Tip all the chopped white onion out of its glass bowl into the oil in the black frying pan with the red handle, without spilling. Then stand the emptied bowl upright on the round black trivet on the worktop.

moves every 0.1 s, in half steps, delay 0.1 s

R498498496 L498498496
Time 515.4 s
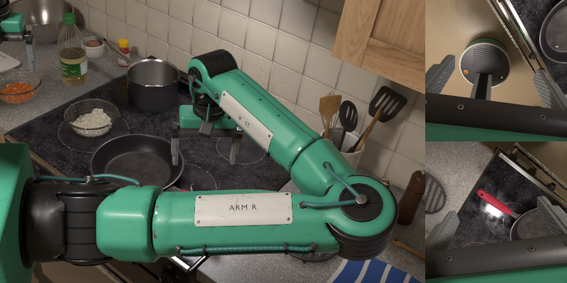C539 R511674448499600500401499488110e565630371 L396659499499600499599501511110e314615455

R497498499
R496500506501502502500
R495504516502502508500
R492510529502504513500e506526526
R487516542502506517500e510540538
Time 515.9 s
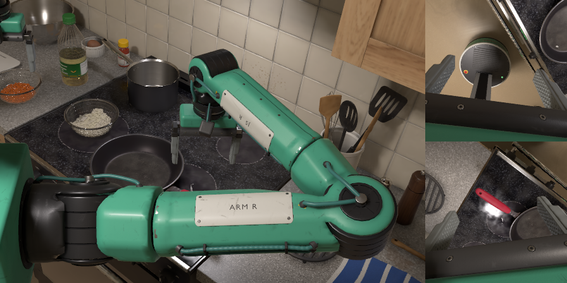C539 R511675450497600500401497489110e565630372 L396659499499600499599501511110e314615455

R483520555502508521500e507540550
R479524566501510524500e506544557
R475530575501512524500e504554567
R469536587502512526500
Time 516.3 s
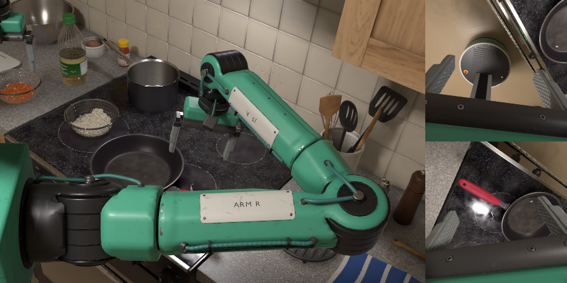C539 R507680464479598501402479496110e567642385 L396659499499600499599501511110e314615455

R463540597500512527500
R455548603497514526500
R447552609496514524500e481554601
R441556610495514522500e471542604
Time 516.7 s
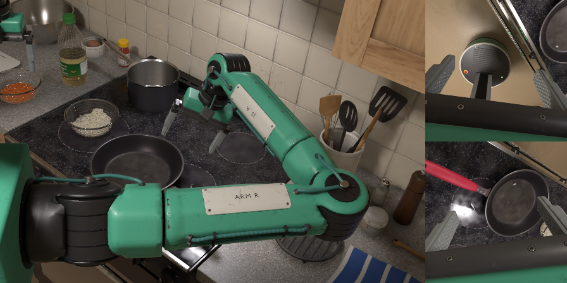C539 R500688482463593502407462504110e565651400 L396659499499600499599501511110e314615455

R434556611495514518500e464536603
R426560608495514513500e452532611
R422560608496514511500e446524607
R422558604498514505500e440516604
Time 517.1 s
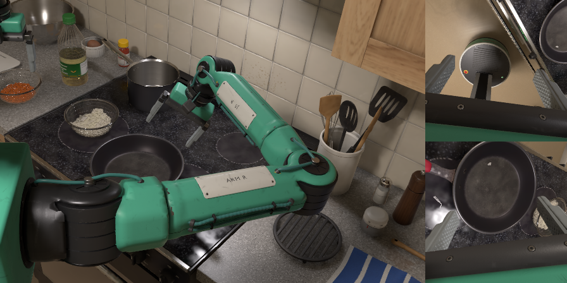C539 R486701507450587502414450515110e557659422 L396659499499600499599501511110e314615455

R422556599498512501500e431512604
R426550593499512498500e427506596
R431542586503512496500e427496587
R436534579505510493500e427490579
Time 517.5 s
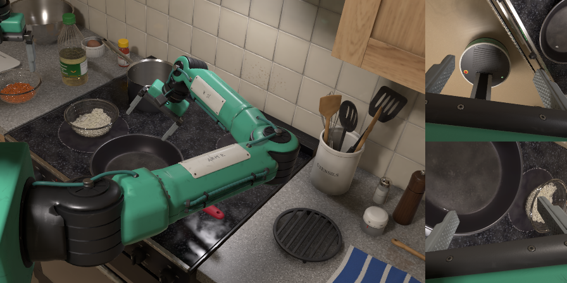C539 R470714529449586504417449524110e543662444 L396659499499600499599501511110e314615455

R442526571507508492500e429488569
R450520565506508490500e430486562
R460514558508508489500e439484548
R466508548509506491500e446486540
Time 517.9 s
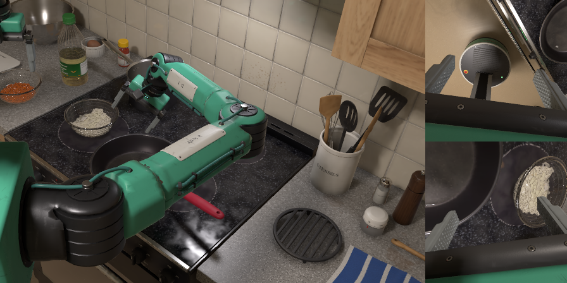C539 R456721547455589510416454528110e526658461 L396659499499600499599501511110e314615455

R472502538508506494500e455488531
R480500528506504495500e464492522
R487498518504502496500e471494519
R493498508
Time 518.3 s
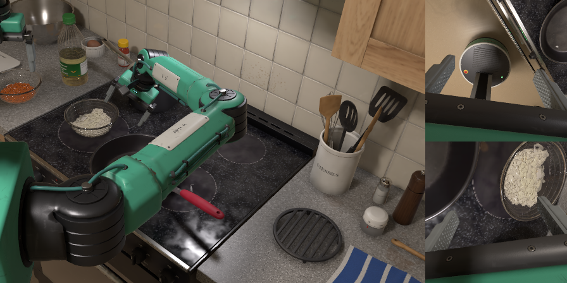C539 R451722554459590516415456529110e520655465 L396659499499600499599501511110e314615455

hold
hold
hold
hold
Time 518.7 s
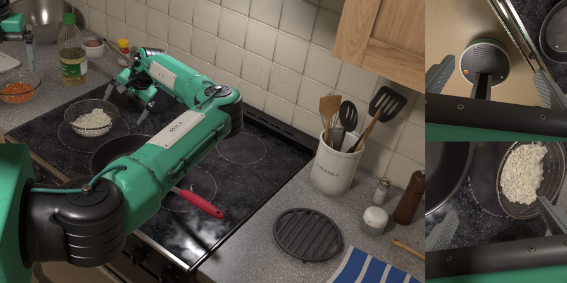C539 R451722556460590516414457529110e518655466 L396659499499600499599501512110e314615455

hold
R498496496
R497494495
hold
hold
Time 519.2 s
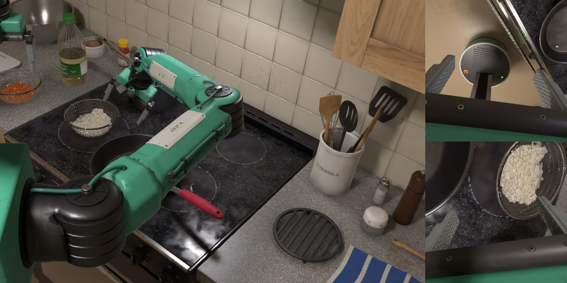C539 R450722556460590517414457529110e519655466 L396659499499600499599501511110e314615455

hold
R490508498502500499460 L489494496
R484520499502500499460 L478488495
R477536503500500500460 L463478494
R474546506500500500460 L455472491
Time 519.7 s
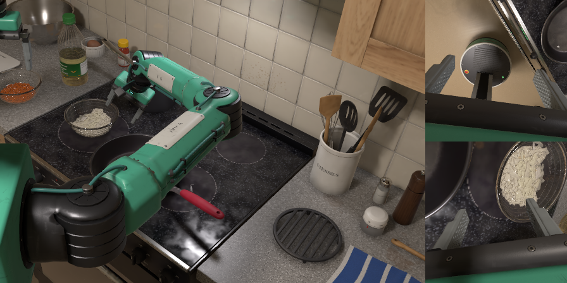C539 R449725556460590517414457528071e518656466 L393658499499600499599501512110e312615454

R474548506502500499470 L451470491
R476544505 L451470491
R479538504 L451470491
R484532504 L452470493e470490484
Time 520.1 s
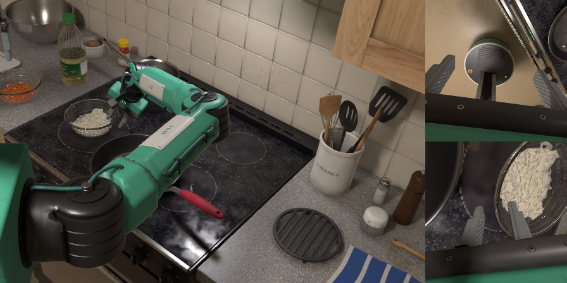C539 R443737558460590517414457528033e511663469 L381651497500600499599500512110e303613450

R487522502 L451470491e471488483
R494514501500500500467 L453472490
R495508498 L462478492
R499498498 L476484496
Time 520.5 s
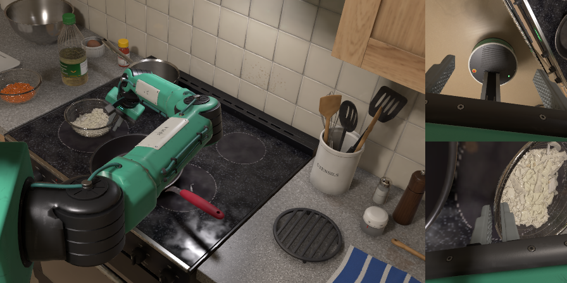C539 R441741559460590517414457528008e508665470 L373646496500600499599500511110e298611446

R501490497 L487492497
R501478497 L496496497
R501458497
R498440496
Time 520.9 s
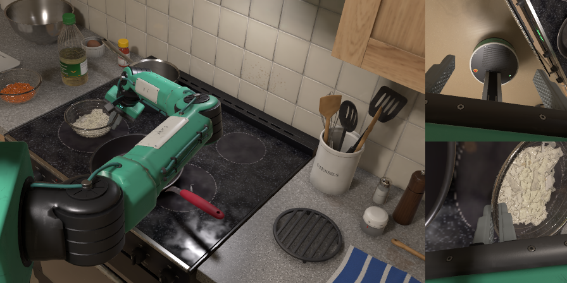C539 R441739559461591517414458528008e508664470 L370644496499600499599501512110e296611445

R496436497
R498450496
R498470496
hold
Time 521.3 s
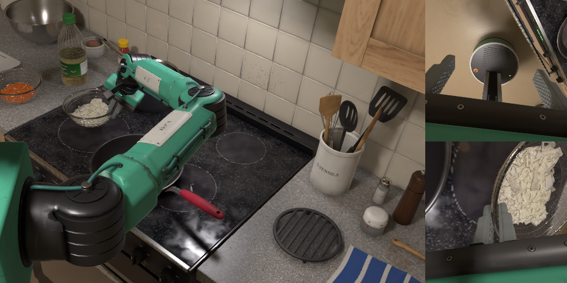C539 R441728559462591517414458528008e510658470 L371644496499600499599501511110e296611445

hold
hold
hold
R498492496502500504500
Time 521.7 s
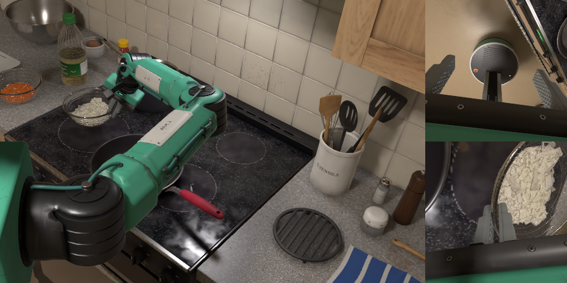C539 R441729559461591517414458528008e510658470 L371644496499600499599501511110e296611445

L497496495
L496496493
L498496492
R498494496502500504500
hold
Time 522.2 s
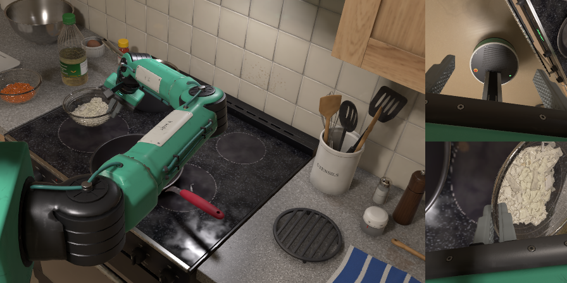C539 R441728559461591517414458528008e510658470 L370644496499600499599501512110e295611445

hold
R498478492500504504500
R498464483501508506500
R500452464503516505500
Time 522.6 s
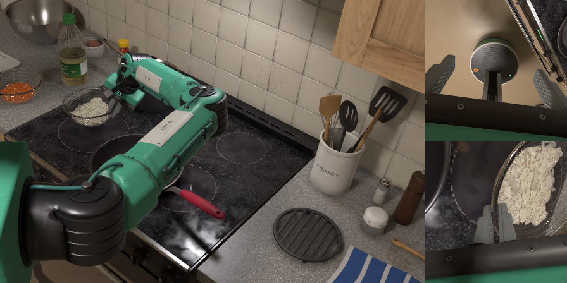C539 R441728558461590517414457529008e511658470 L370644496499600499599501511110e295611445

R500452442502526504500
R499464427499534503500e549456473
R496482419497536504500
R492494421500536504500 L496500497
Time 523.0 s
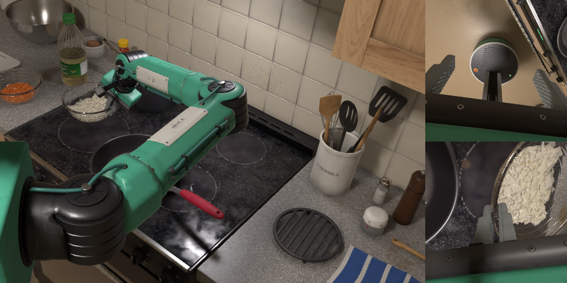C539 R442720548464590525422457545008e522649464 L371644495499600499599501511110e295611445

R489496425500536504500
R488494430499538503500
R486494431499538503500
R481494436502536504500
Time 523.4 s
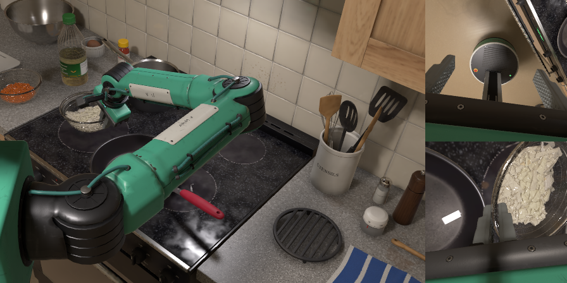C539 R441720532472590533438457566008e528644459 L370644496499600499599501512110e295611445

R481494436501538502500
R480494441501538502500e483492511
R477494444501538502500
R476494447501538502500
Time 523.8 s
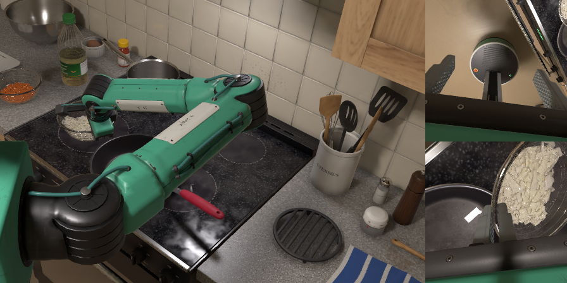C539 R437720519483590540459457581008e528642459 L370644496499600499599501512110e295611445

R476494452502536504500
R477496453501538502500
R477496458501538502500
R475494463503536501500
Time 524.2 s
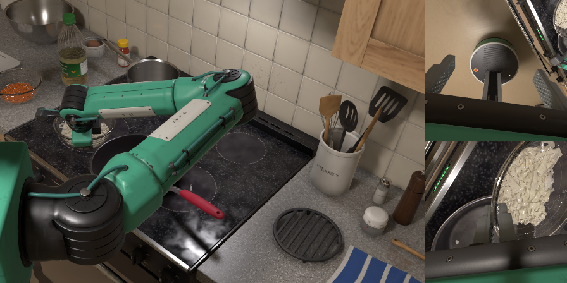C539 R433720509495590542485457589008e523643463 L370644496499600499599501511110e295611445

R474494466503536501500
R473494469503538501500e441502529
R476494474502538499500
R478494478502536499500
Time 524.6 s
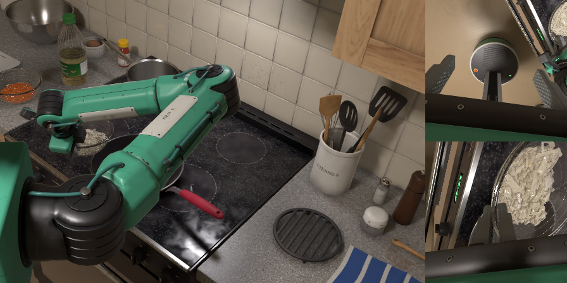C539 R428720501507591542512458590008e513643469 L370644496499600499599501512110e295611445

R480494478503536501500
R482494482503538501500
R483494488502538499500
R484494490502538499500
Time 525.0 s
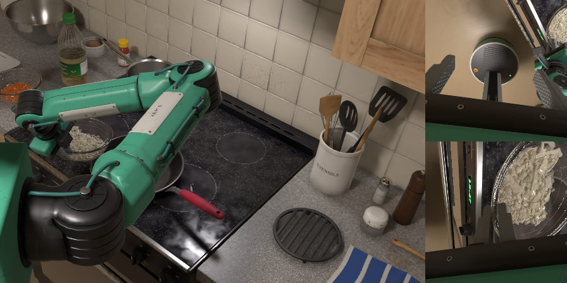C539 R423719497519591536541459582008e502646474 L370644496499600499599501511110e295611445

R487492493500536500500
R488486495498534505500
R491482496494532510500
R494476496489528514500
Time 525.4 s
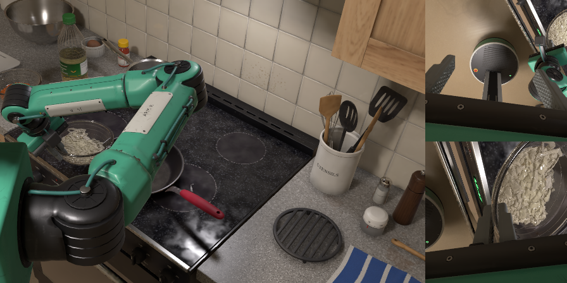C539 R421719496526592528560462571008e498647475 L370644496499600499599501511110e295611445

R497472499487524520500
R499468503487524524500
R502468504488522526500
R506468504488518526500
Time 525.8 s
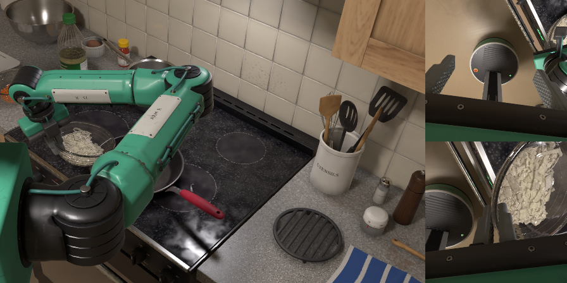C539 R419714496515598513578481560008e503649473 L370644496500600499599501512110e295611445

R509470504487516529500
R513472507487516529500
R517476507490514529500
R519478506491512531500
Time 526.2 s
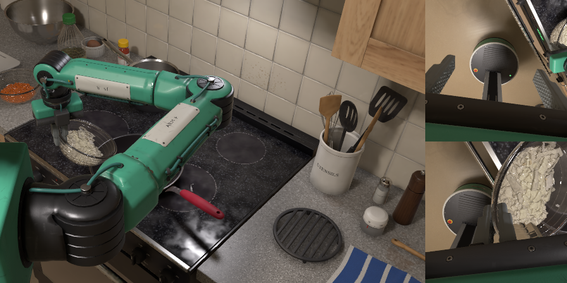C539 R421709498493600501587506549008e514652468 L370644496500600499599501511110e295611445

R522482505489510532500e552518465
R525486505490506534500e547516465
R525492505491504531500e545522464
R522496505493504526500
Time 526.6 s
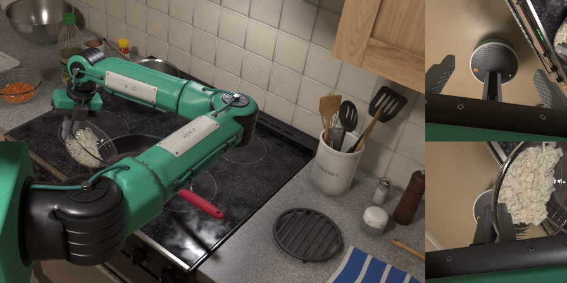C539 R426706500464593493584535541008e530658458 L370644496499600499599501512110e295611445

R517496503497502517500
R509498500499500507500
hold
hold
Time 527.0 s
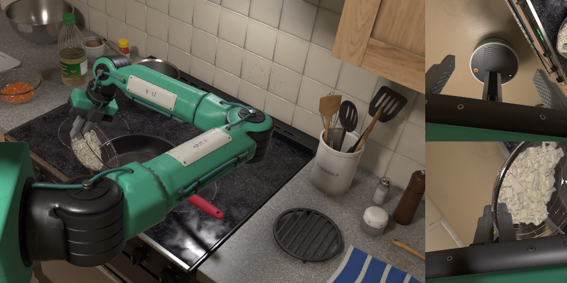C539 R429706501454588490580546539007e533660454 L371644496499600499599501511110e295611445

R498494496501500497500
R498494496
hold
hold
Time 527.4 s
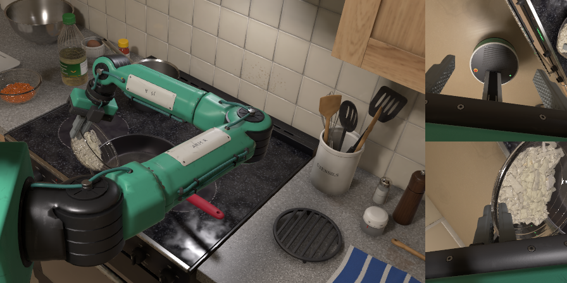C539 R429706501455589490580546539007e533660455 L370644496499600499599501511110e295611445

hold
R504496498500500504500
R509498500498500510500
R519500502495500516500
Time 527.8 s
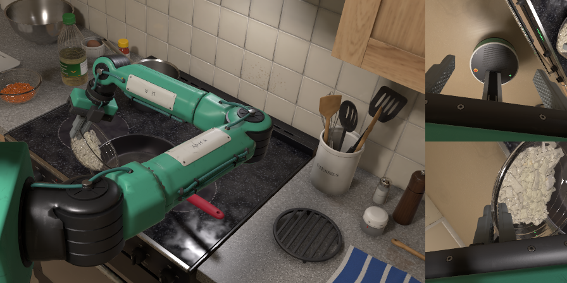C539 R429706501453588489580547539007e533660454 L370644496499600499599501511110e295611445

R527502505493500521500
R530502505494500523500
R527500505494500523500
R521498503495500521500
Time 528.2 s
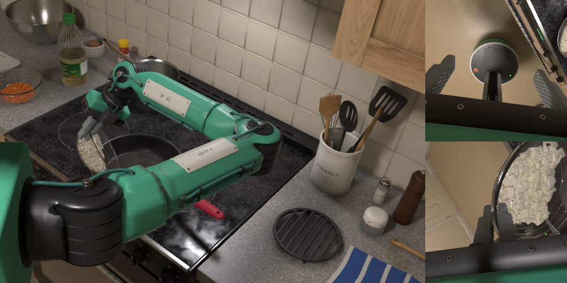C539 R434707502441579485571560536007e538664449 L370644496499600499599501511110e295611445

R520498504495500518500
R517498503495500516500
R514498502495500513500
R512498501497500513500
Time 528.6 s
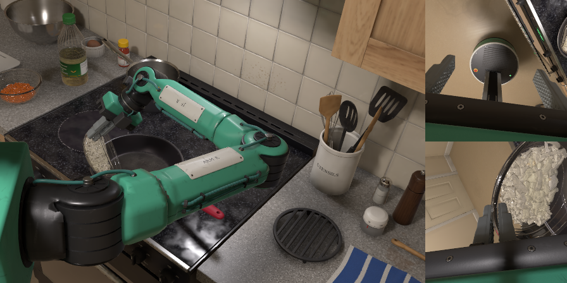C539 R439708504430569481562572533007e542668444 L370644496499600499599501511110e295611445

R510496502499500512500
R509496500498500510500
R508496498497500508500
R506496499497500508500
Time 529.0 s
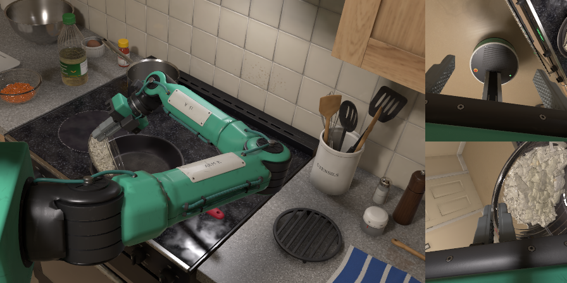C539 R442709505424561480555578531007e543671442 L371644496499600499599501511110e295611445

R506496499498500510500
R506494499498500510500
R506492499497500508500
R504494500497500508500
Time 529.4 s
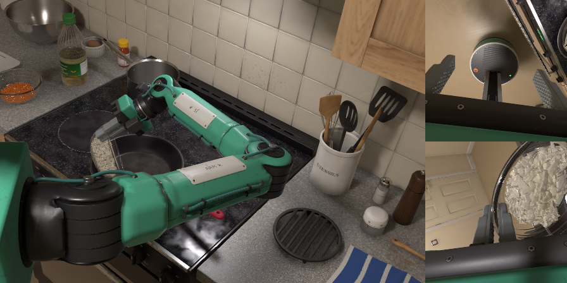C539 R443709505420556478550582529007e543672441 L370644496499600499599501511110e295611445

R504494498498502510500
R504494498498500510500
R506492499498500510500
R504492500498500510500
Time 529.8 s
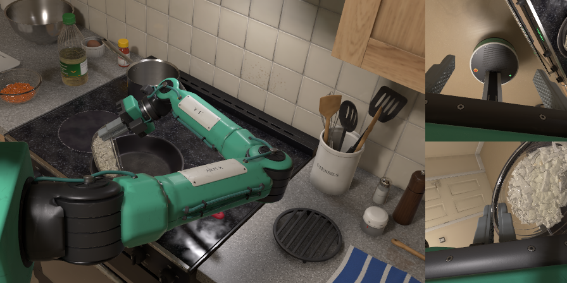C539 R445708505417551478545585527007e544673440 L370644496499600499599501511110e295611445

R504492500498500510500
R504492498498500510500
R505494497497500508500
R506494499497500508500
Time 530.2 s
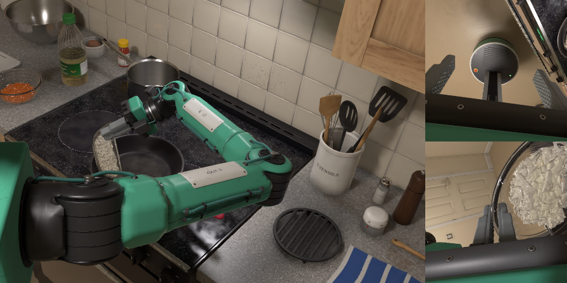C539 R446708506413544477538589525007e544675439 L370644496499600499599501511110e295611445

R506492499498500510500
R504492500498500510500
R504494500498500510500
R504494500498500510500
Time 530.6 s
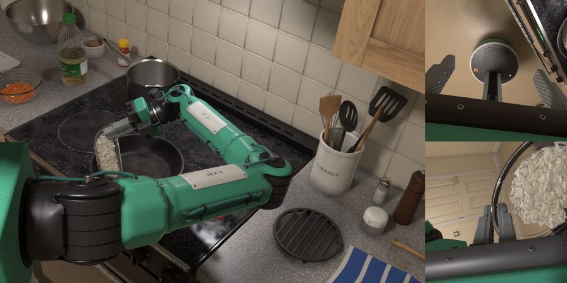C539 R448707506411537476532592524007e544677438 L370644496499600499599501511110e295611445

R505494497498500510500
R505492497498500510500
R506494499497500508500
R506494499497500508500
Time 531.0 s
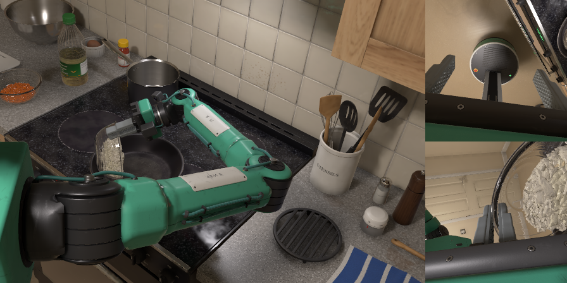C539 R449707507408531475526594522007e544678437 L370644496499600499599501511110e295611445

R506496499498500510500
R506496499498500510500
R507498501498500510500
R507496501498500510500
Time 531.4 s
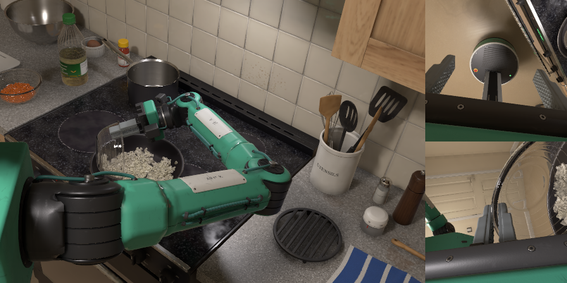C539 R451707507407525474520596520007e544680437 L370644496499600499599501512110e295611445

R509496500498500510500
R509496500498500510500
R509498500496500511500
R512498501495500513500
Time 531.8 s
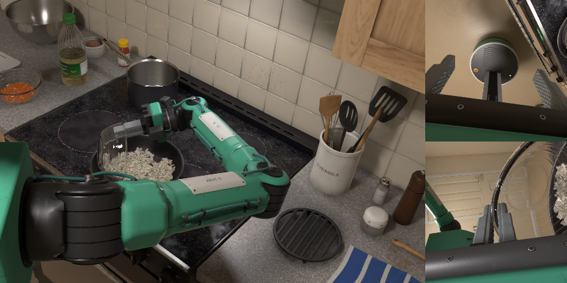C539 R453707508405518474514597518007e543682437 L370644496499600499599501511110e295611445

R514498502496500515500
R517496503495500518500
R522494505495500518500
R527492505495500521500
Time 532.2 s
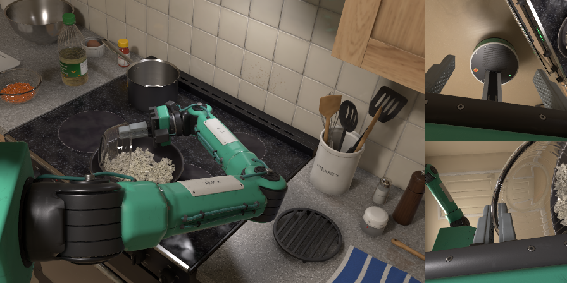C539 R457707509404505474501599514007e541686436 L370644496499600499599501511110e295611445

R527490505493500521500
R527488505494500523500
R528486506494500523500
R528482506493500526500e484514508
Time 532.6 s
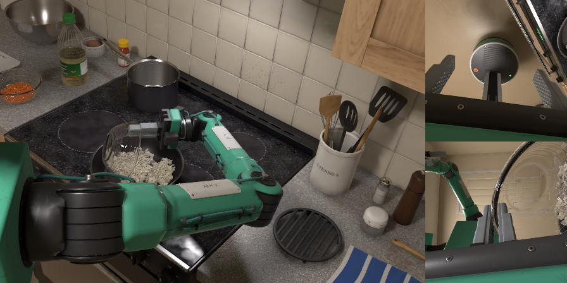C539 R463706511404491474488599510007e540689436 L371644496499600499599501511110e295611445

R528478506493500526500
R528474506493500526500
R528470506493500526500
R527466505494500528500
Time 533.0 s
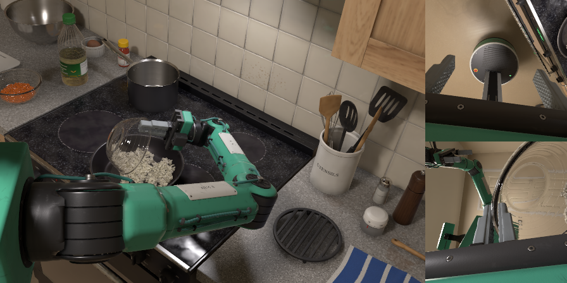C539 R470702513407472475470595505007e538692437 L370644496499600499599501511110e295611445

R527464505494500528500
R527462505493500526500
R524462504493500526500
R517468503493500521500
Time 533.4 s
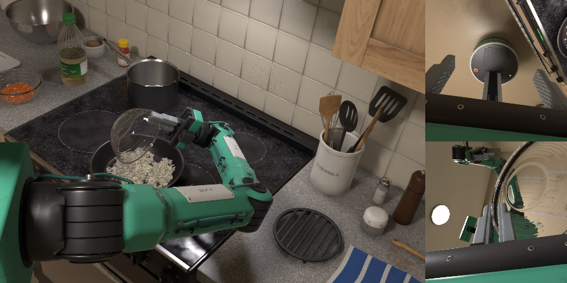C539 R476696515414454477453588499007e536695438 L370644496499600499599501511110e295611445

R510476502496500515500
hold
R498492496499500503500
hold
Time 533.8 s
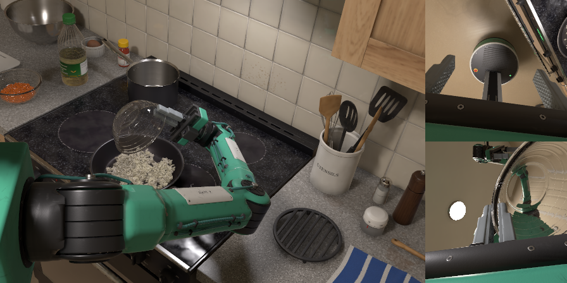C539 R479691516420444478443582497007e535696438 L370644496499600499599501512110e295611445

R498496496499500503500
hold
hold
hold
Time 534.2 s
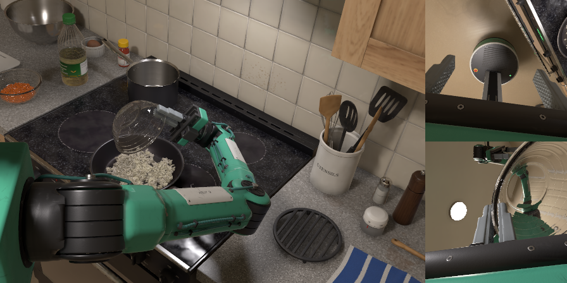C539 R479691516420443479443582496007e535696437 L370644496499600499599501512110e295611445

hold
hold
hold
hold
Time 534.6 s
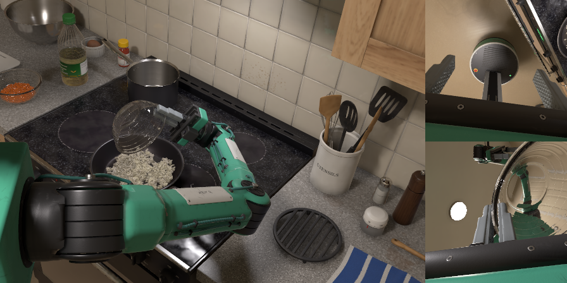C539 R479691516420444479443582496007e535696437 L370644496499600499599501512110e295611445

hold
hold
hold
hold
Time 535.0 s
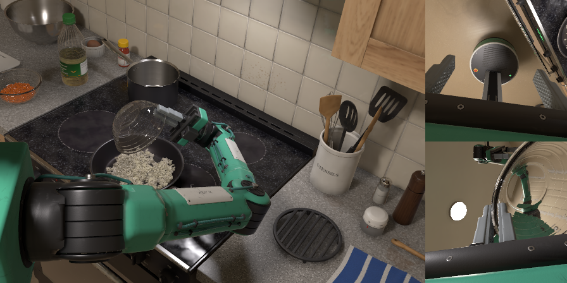C539 R479691516420444479443582496007e535696437 L370644496499600499599501511110e295611445

hold
hold
hold
hold
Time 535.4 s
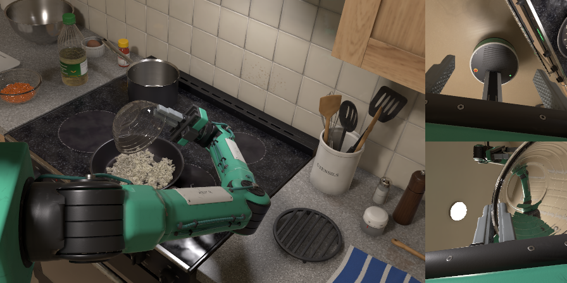C539 R479691516420444479443582496007e535696437 L370644496499600499599501511110e295611445

hold
hold
hold
hold
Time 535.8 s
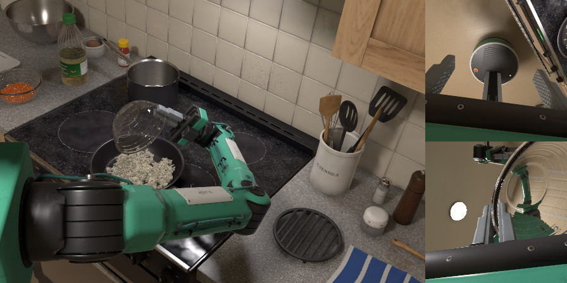C539 R479691516420444479443582496007e535696437 L370644496499600499599501511110e295611445

hold
hold
hold
hold
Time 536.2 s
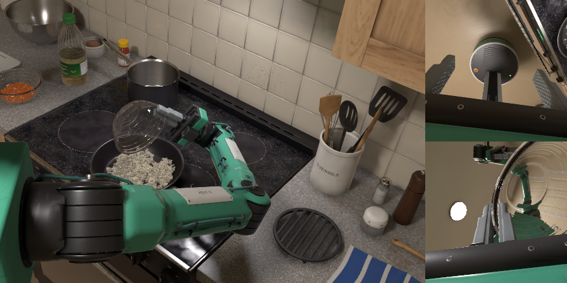C539 R479691516420444479443582496007e535696437 L370644496499600499599501511110e295611445

hold
hold
hold
hold
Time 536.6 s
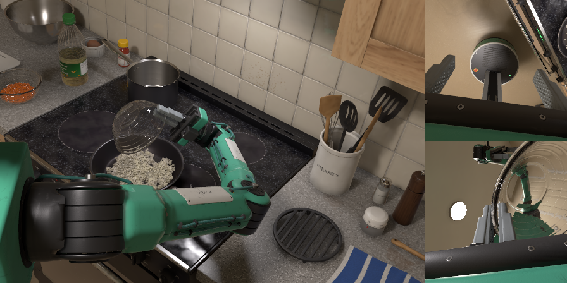C539 R479691516420444479443582496007e535696437 L370644496499600499599501512110e295611445

hold
hold
hold
R493492495501500497500
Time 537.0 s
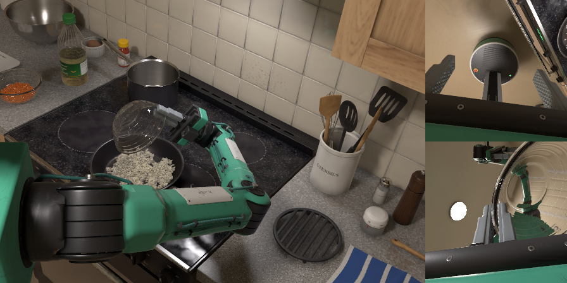C539 R479691516420444479443582496007e535696437 L370644496499600499599501511110e295611445

R487488493504502491500
R477480489506502481500
R469476487507502474500
R465476484509502469500
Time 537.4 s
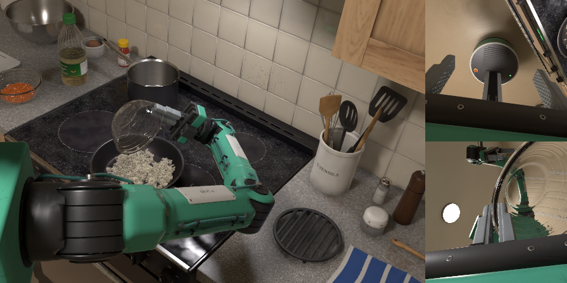C539 R477690515416451478450587499007e537693436 L371644496499600499599501511110e295611445

R461478484510504466500
R456482484510504466500
R455484482510504466500
R454488483509506464500
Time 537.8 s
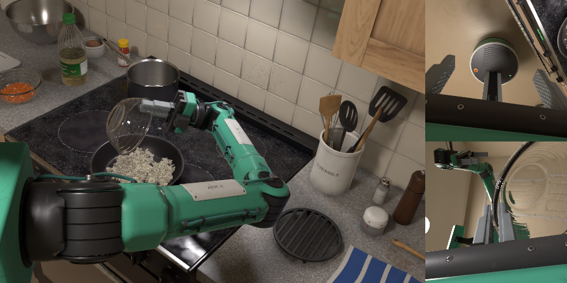C539 R468686512405479478477597508007e545683433 L370644496499600499599501512110e295611445

R452490484509506464500
R452494484509506464500
R454496485509506464500e511460504
R461496484507506465500
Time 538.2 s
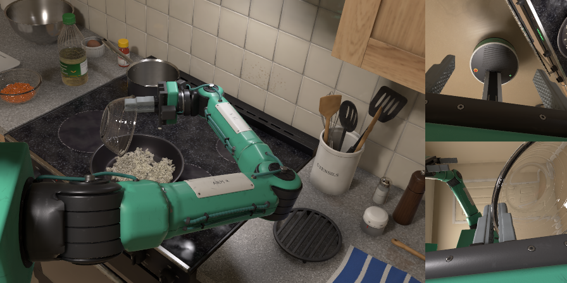C539 R459685509402504481502599514007e548677432 L370644496499600499599501511110e295611445

R468496480506506463500
R482500478506506463500
R495502476507506465500
R509504473507506465500
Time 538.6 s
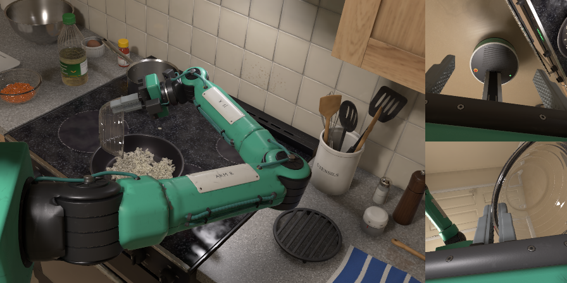C539 R452686505408536487533592519007e552666430 L370644496499600499599501511110e295611445

R520506468505504464500
R535510467505506464500
R545516464505506464500
R559518462504504462500
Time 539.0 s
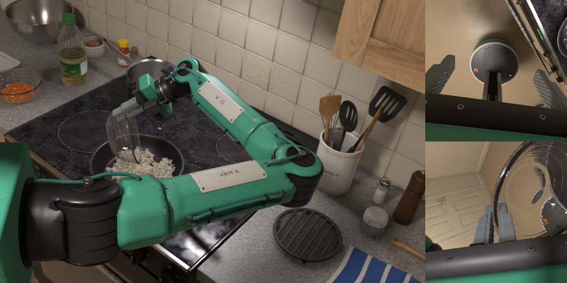C539 R457688500419558492555581521007e555661426 L370644496499600499599501511110e295611445

R569520459504504462500
R578520459504506462500
R582520459503506461500
R583518461503504461500
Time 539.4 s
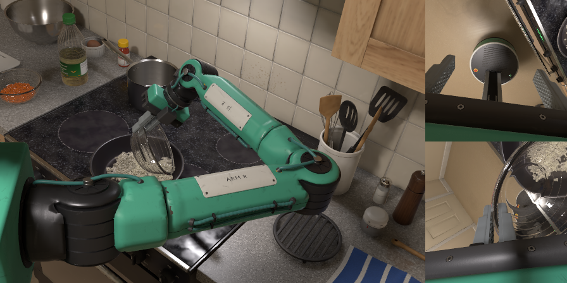C539 R472693492438578498576562520007e560656416 L370644496499600499599501511110e295611445

R584518463502504463500
R589518463501506462500
R591518464501506462500
R596518464501504462500
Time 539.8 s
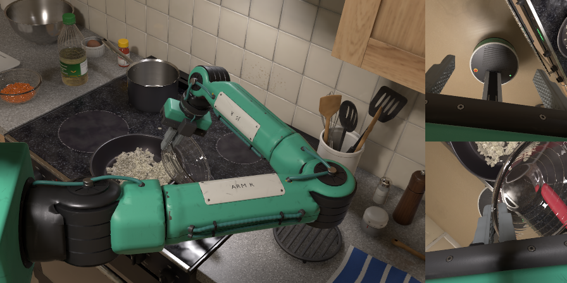C539 R491698484462592501591537517007e564652405 L370644496499600499599501512110e295611445

R598520464501504462500
R601522465500506460500
R603522464498506461500
R608522466498506461500
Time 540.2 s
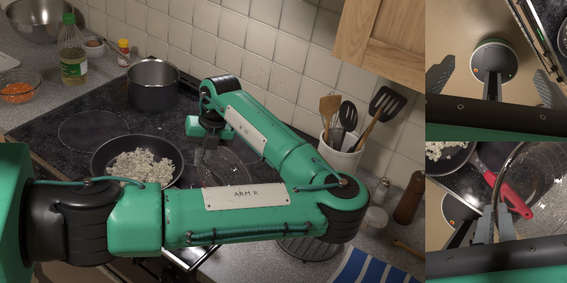C539 R513703478490599503599510514007e566649395 L371644496499600499599501511110e295611445

R611522467498506461500
R607524467498504461500e504496471
R606526470497504462500
R605530473497506463500
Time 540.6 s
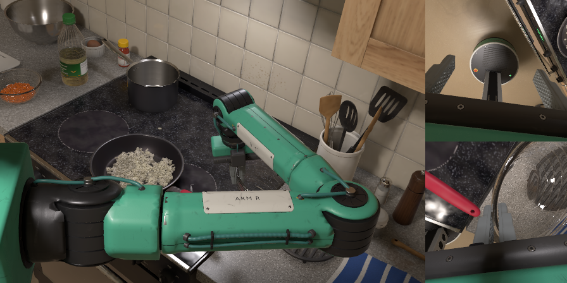C539 R537709471518598502598482509007e567646385 L371644496499600499599501512110e295611445

R602538472497506468500
R594550473499504476500
R580560476499504485500
R554564482
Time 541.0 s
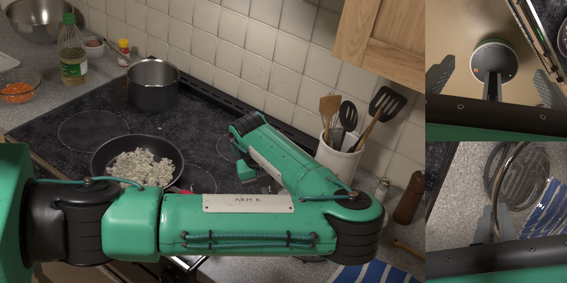C539 R559719466539592500592461506007e567644380 L371644496499600499599501511110e295611445

R529562490
R509552496
R499538498
R498524496
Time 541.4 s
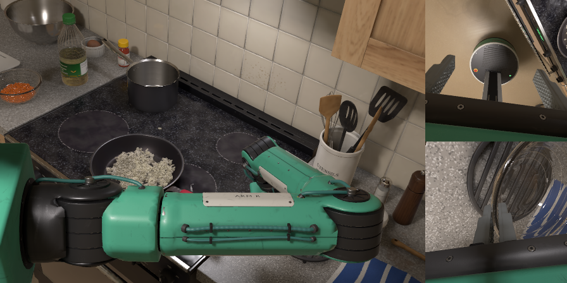C539 R567734464541591499591459505007e567644382 L371644496499600499599501511110e295611445

R498512496
R496504497499500498500
hold
hold
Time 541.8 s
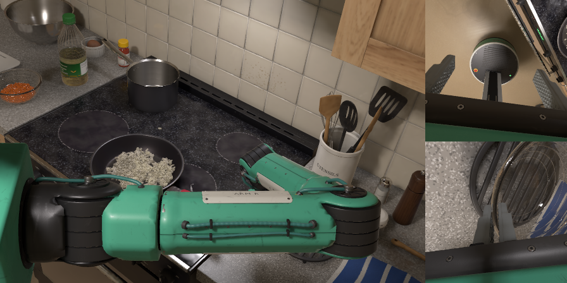C539 R566737464542591499591458505007e567645383 L370644495499600499599501511110e295611445

hold
R499502498499500498533
hold
R498500496
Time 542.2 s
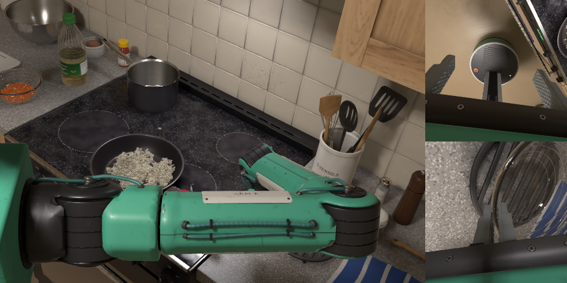C539 R566737464543590499590457505019e567645384 L370644495499600499599501512110e295611445

hold
R498494496
R490480498
R479460499503500501500
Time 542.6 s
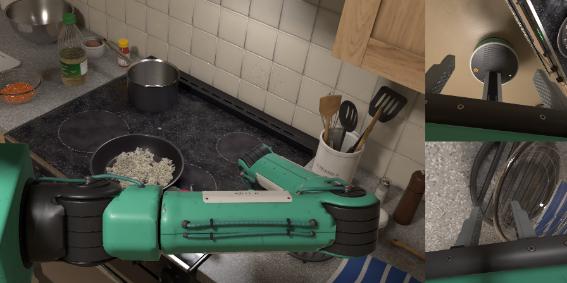C539 R567737464543590499590457505040e567645384 L371644496499600499599501511110e295611445

R469438504506500504500
R460426509511502508510e501498475
R461434517519506515500
R469452522526508521525
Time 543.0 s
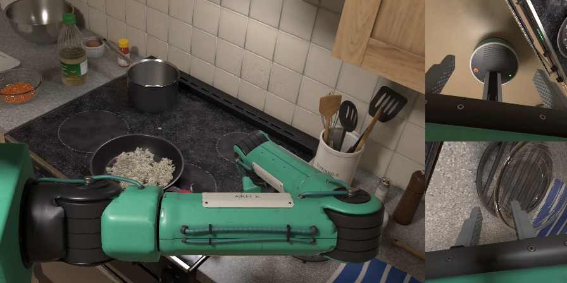C539 R561725465540592503592460503046e567643380 L370644496499600499599501511110e295611445

R472462529529508523500
R474466538530508525522
R476468546529508523500
R475472557529508523518
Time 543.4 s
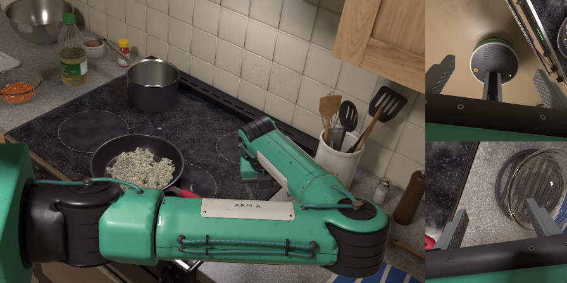C539 R554716472525595520597477490091e567642373 L371644495499600499599501511110e295611445

R476476572529506523500
R476478581527506522500
R481484574519504515500
R486490558510502506500
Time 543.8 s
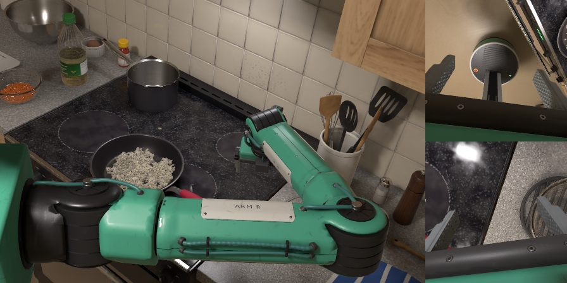C539 R550711487510592538598497482109e567644376 L370644495499600499599501512110e295611445

R491492531
R496494509
hold
hold
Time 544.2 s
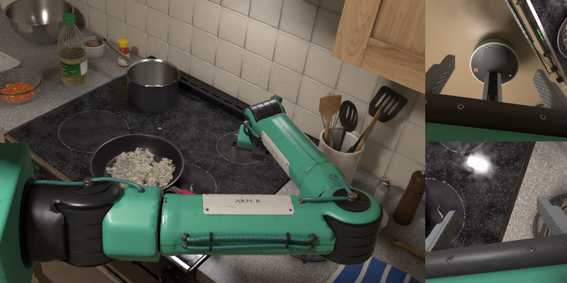C539 R548710496508591541598500481109e567646382 L370644496499600499599501511110e295611445

R498498496
hold
hold
hold
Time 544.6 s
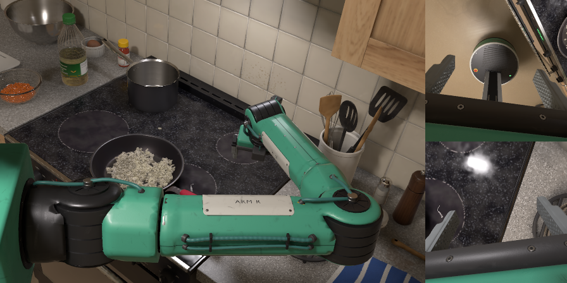C539 R548710495508591542598500481109e567646382 L370644496499600499599501512110e295611445

hold
hold
hold
hold
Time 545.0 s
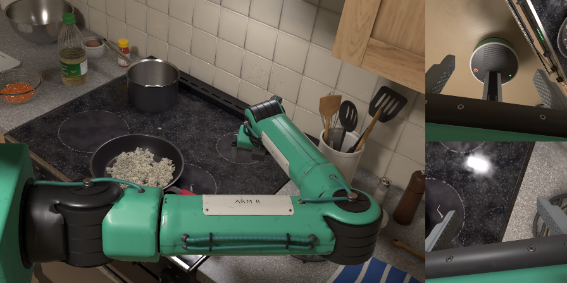C539 R548710495508591542598500481109e567646382 L370644495499600499599501512110e295611445

hold
hold
hold
hold
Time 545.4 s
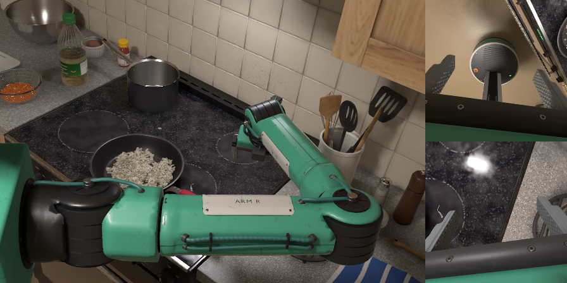C539 R548710495508591542598500481109e567646382 L370644496499600499599501512110e295611445

hold
hold
hold
hold
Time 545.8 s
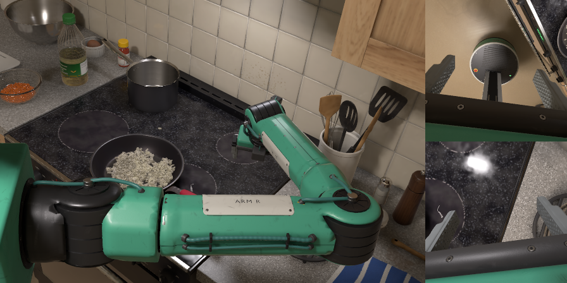C539 R548710495508591542598500481109e567646382 L370644496499600499599501512110e295611445

done
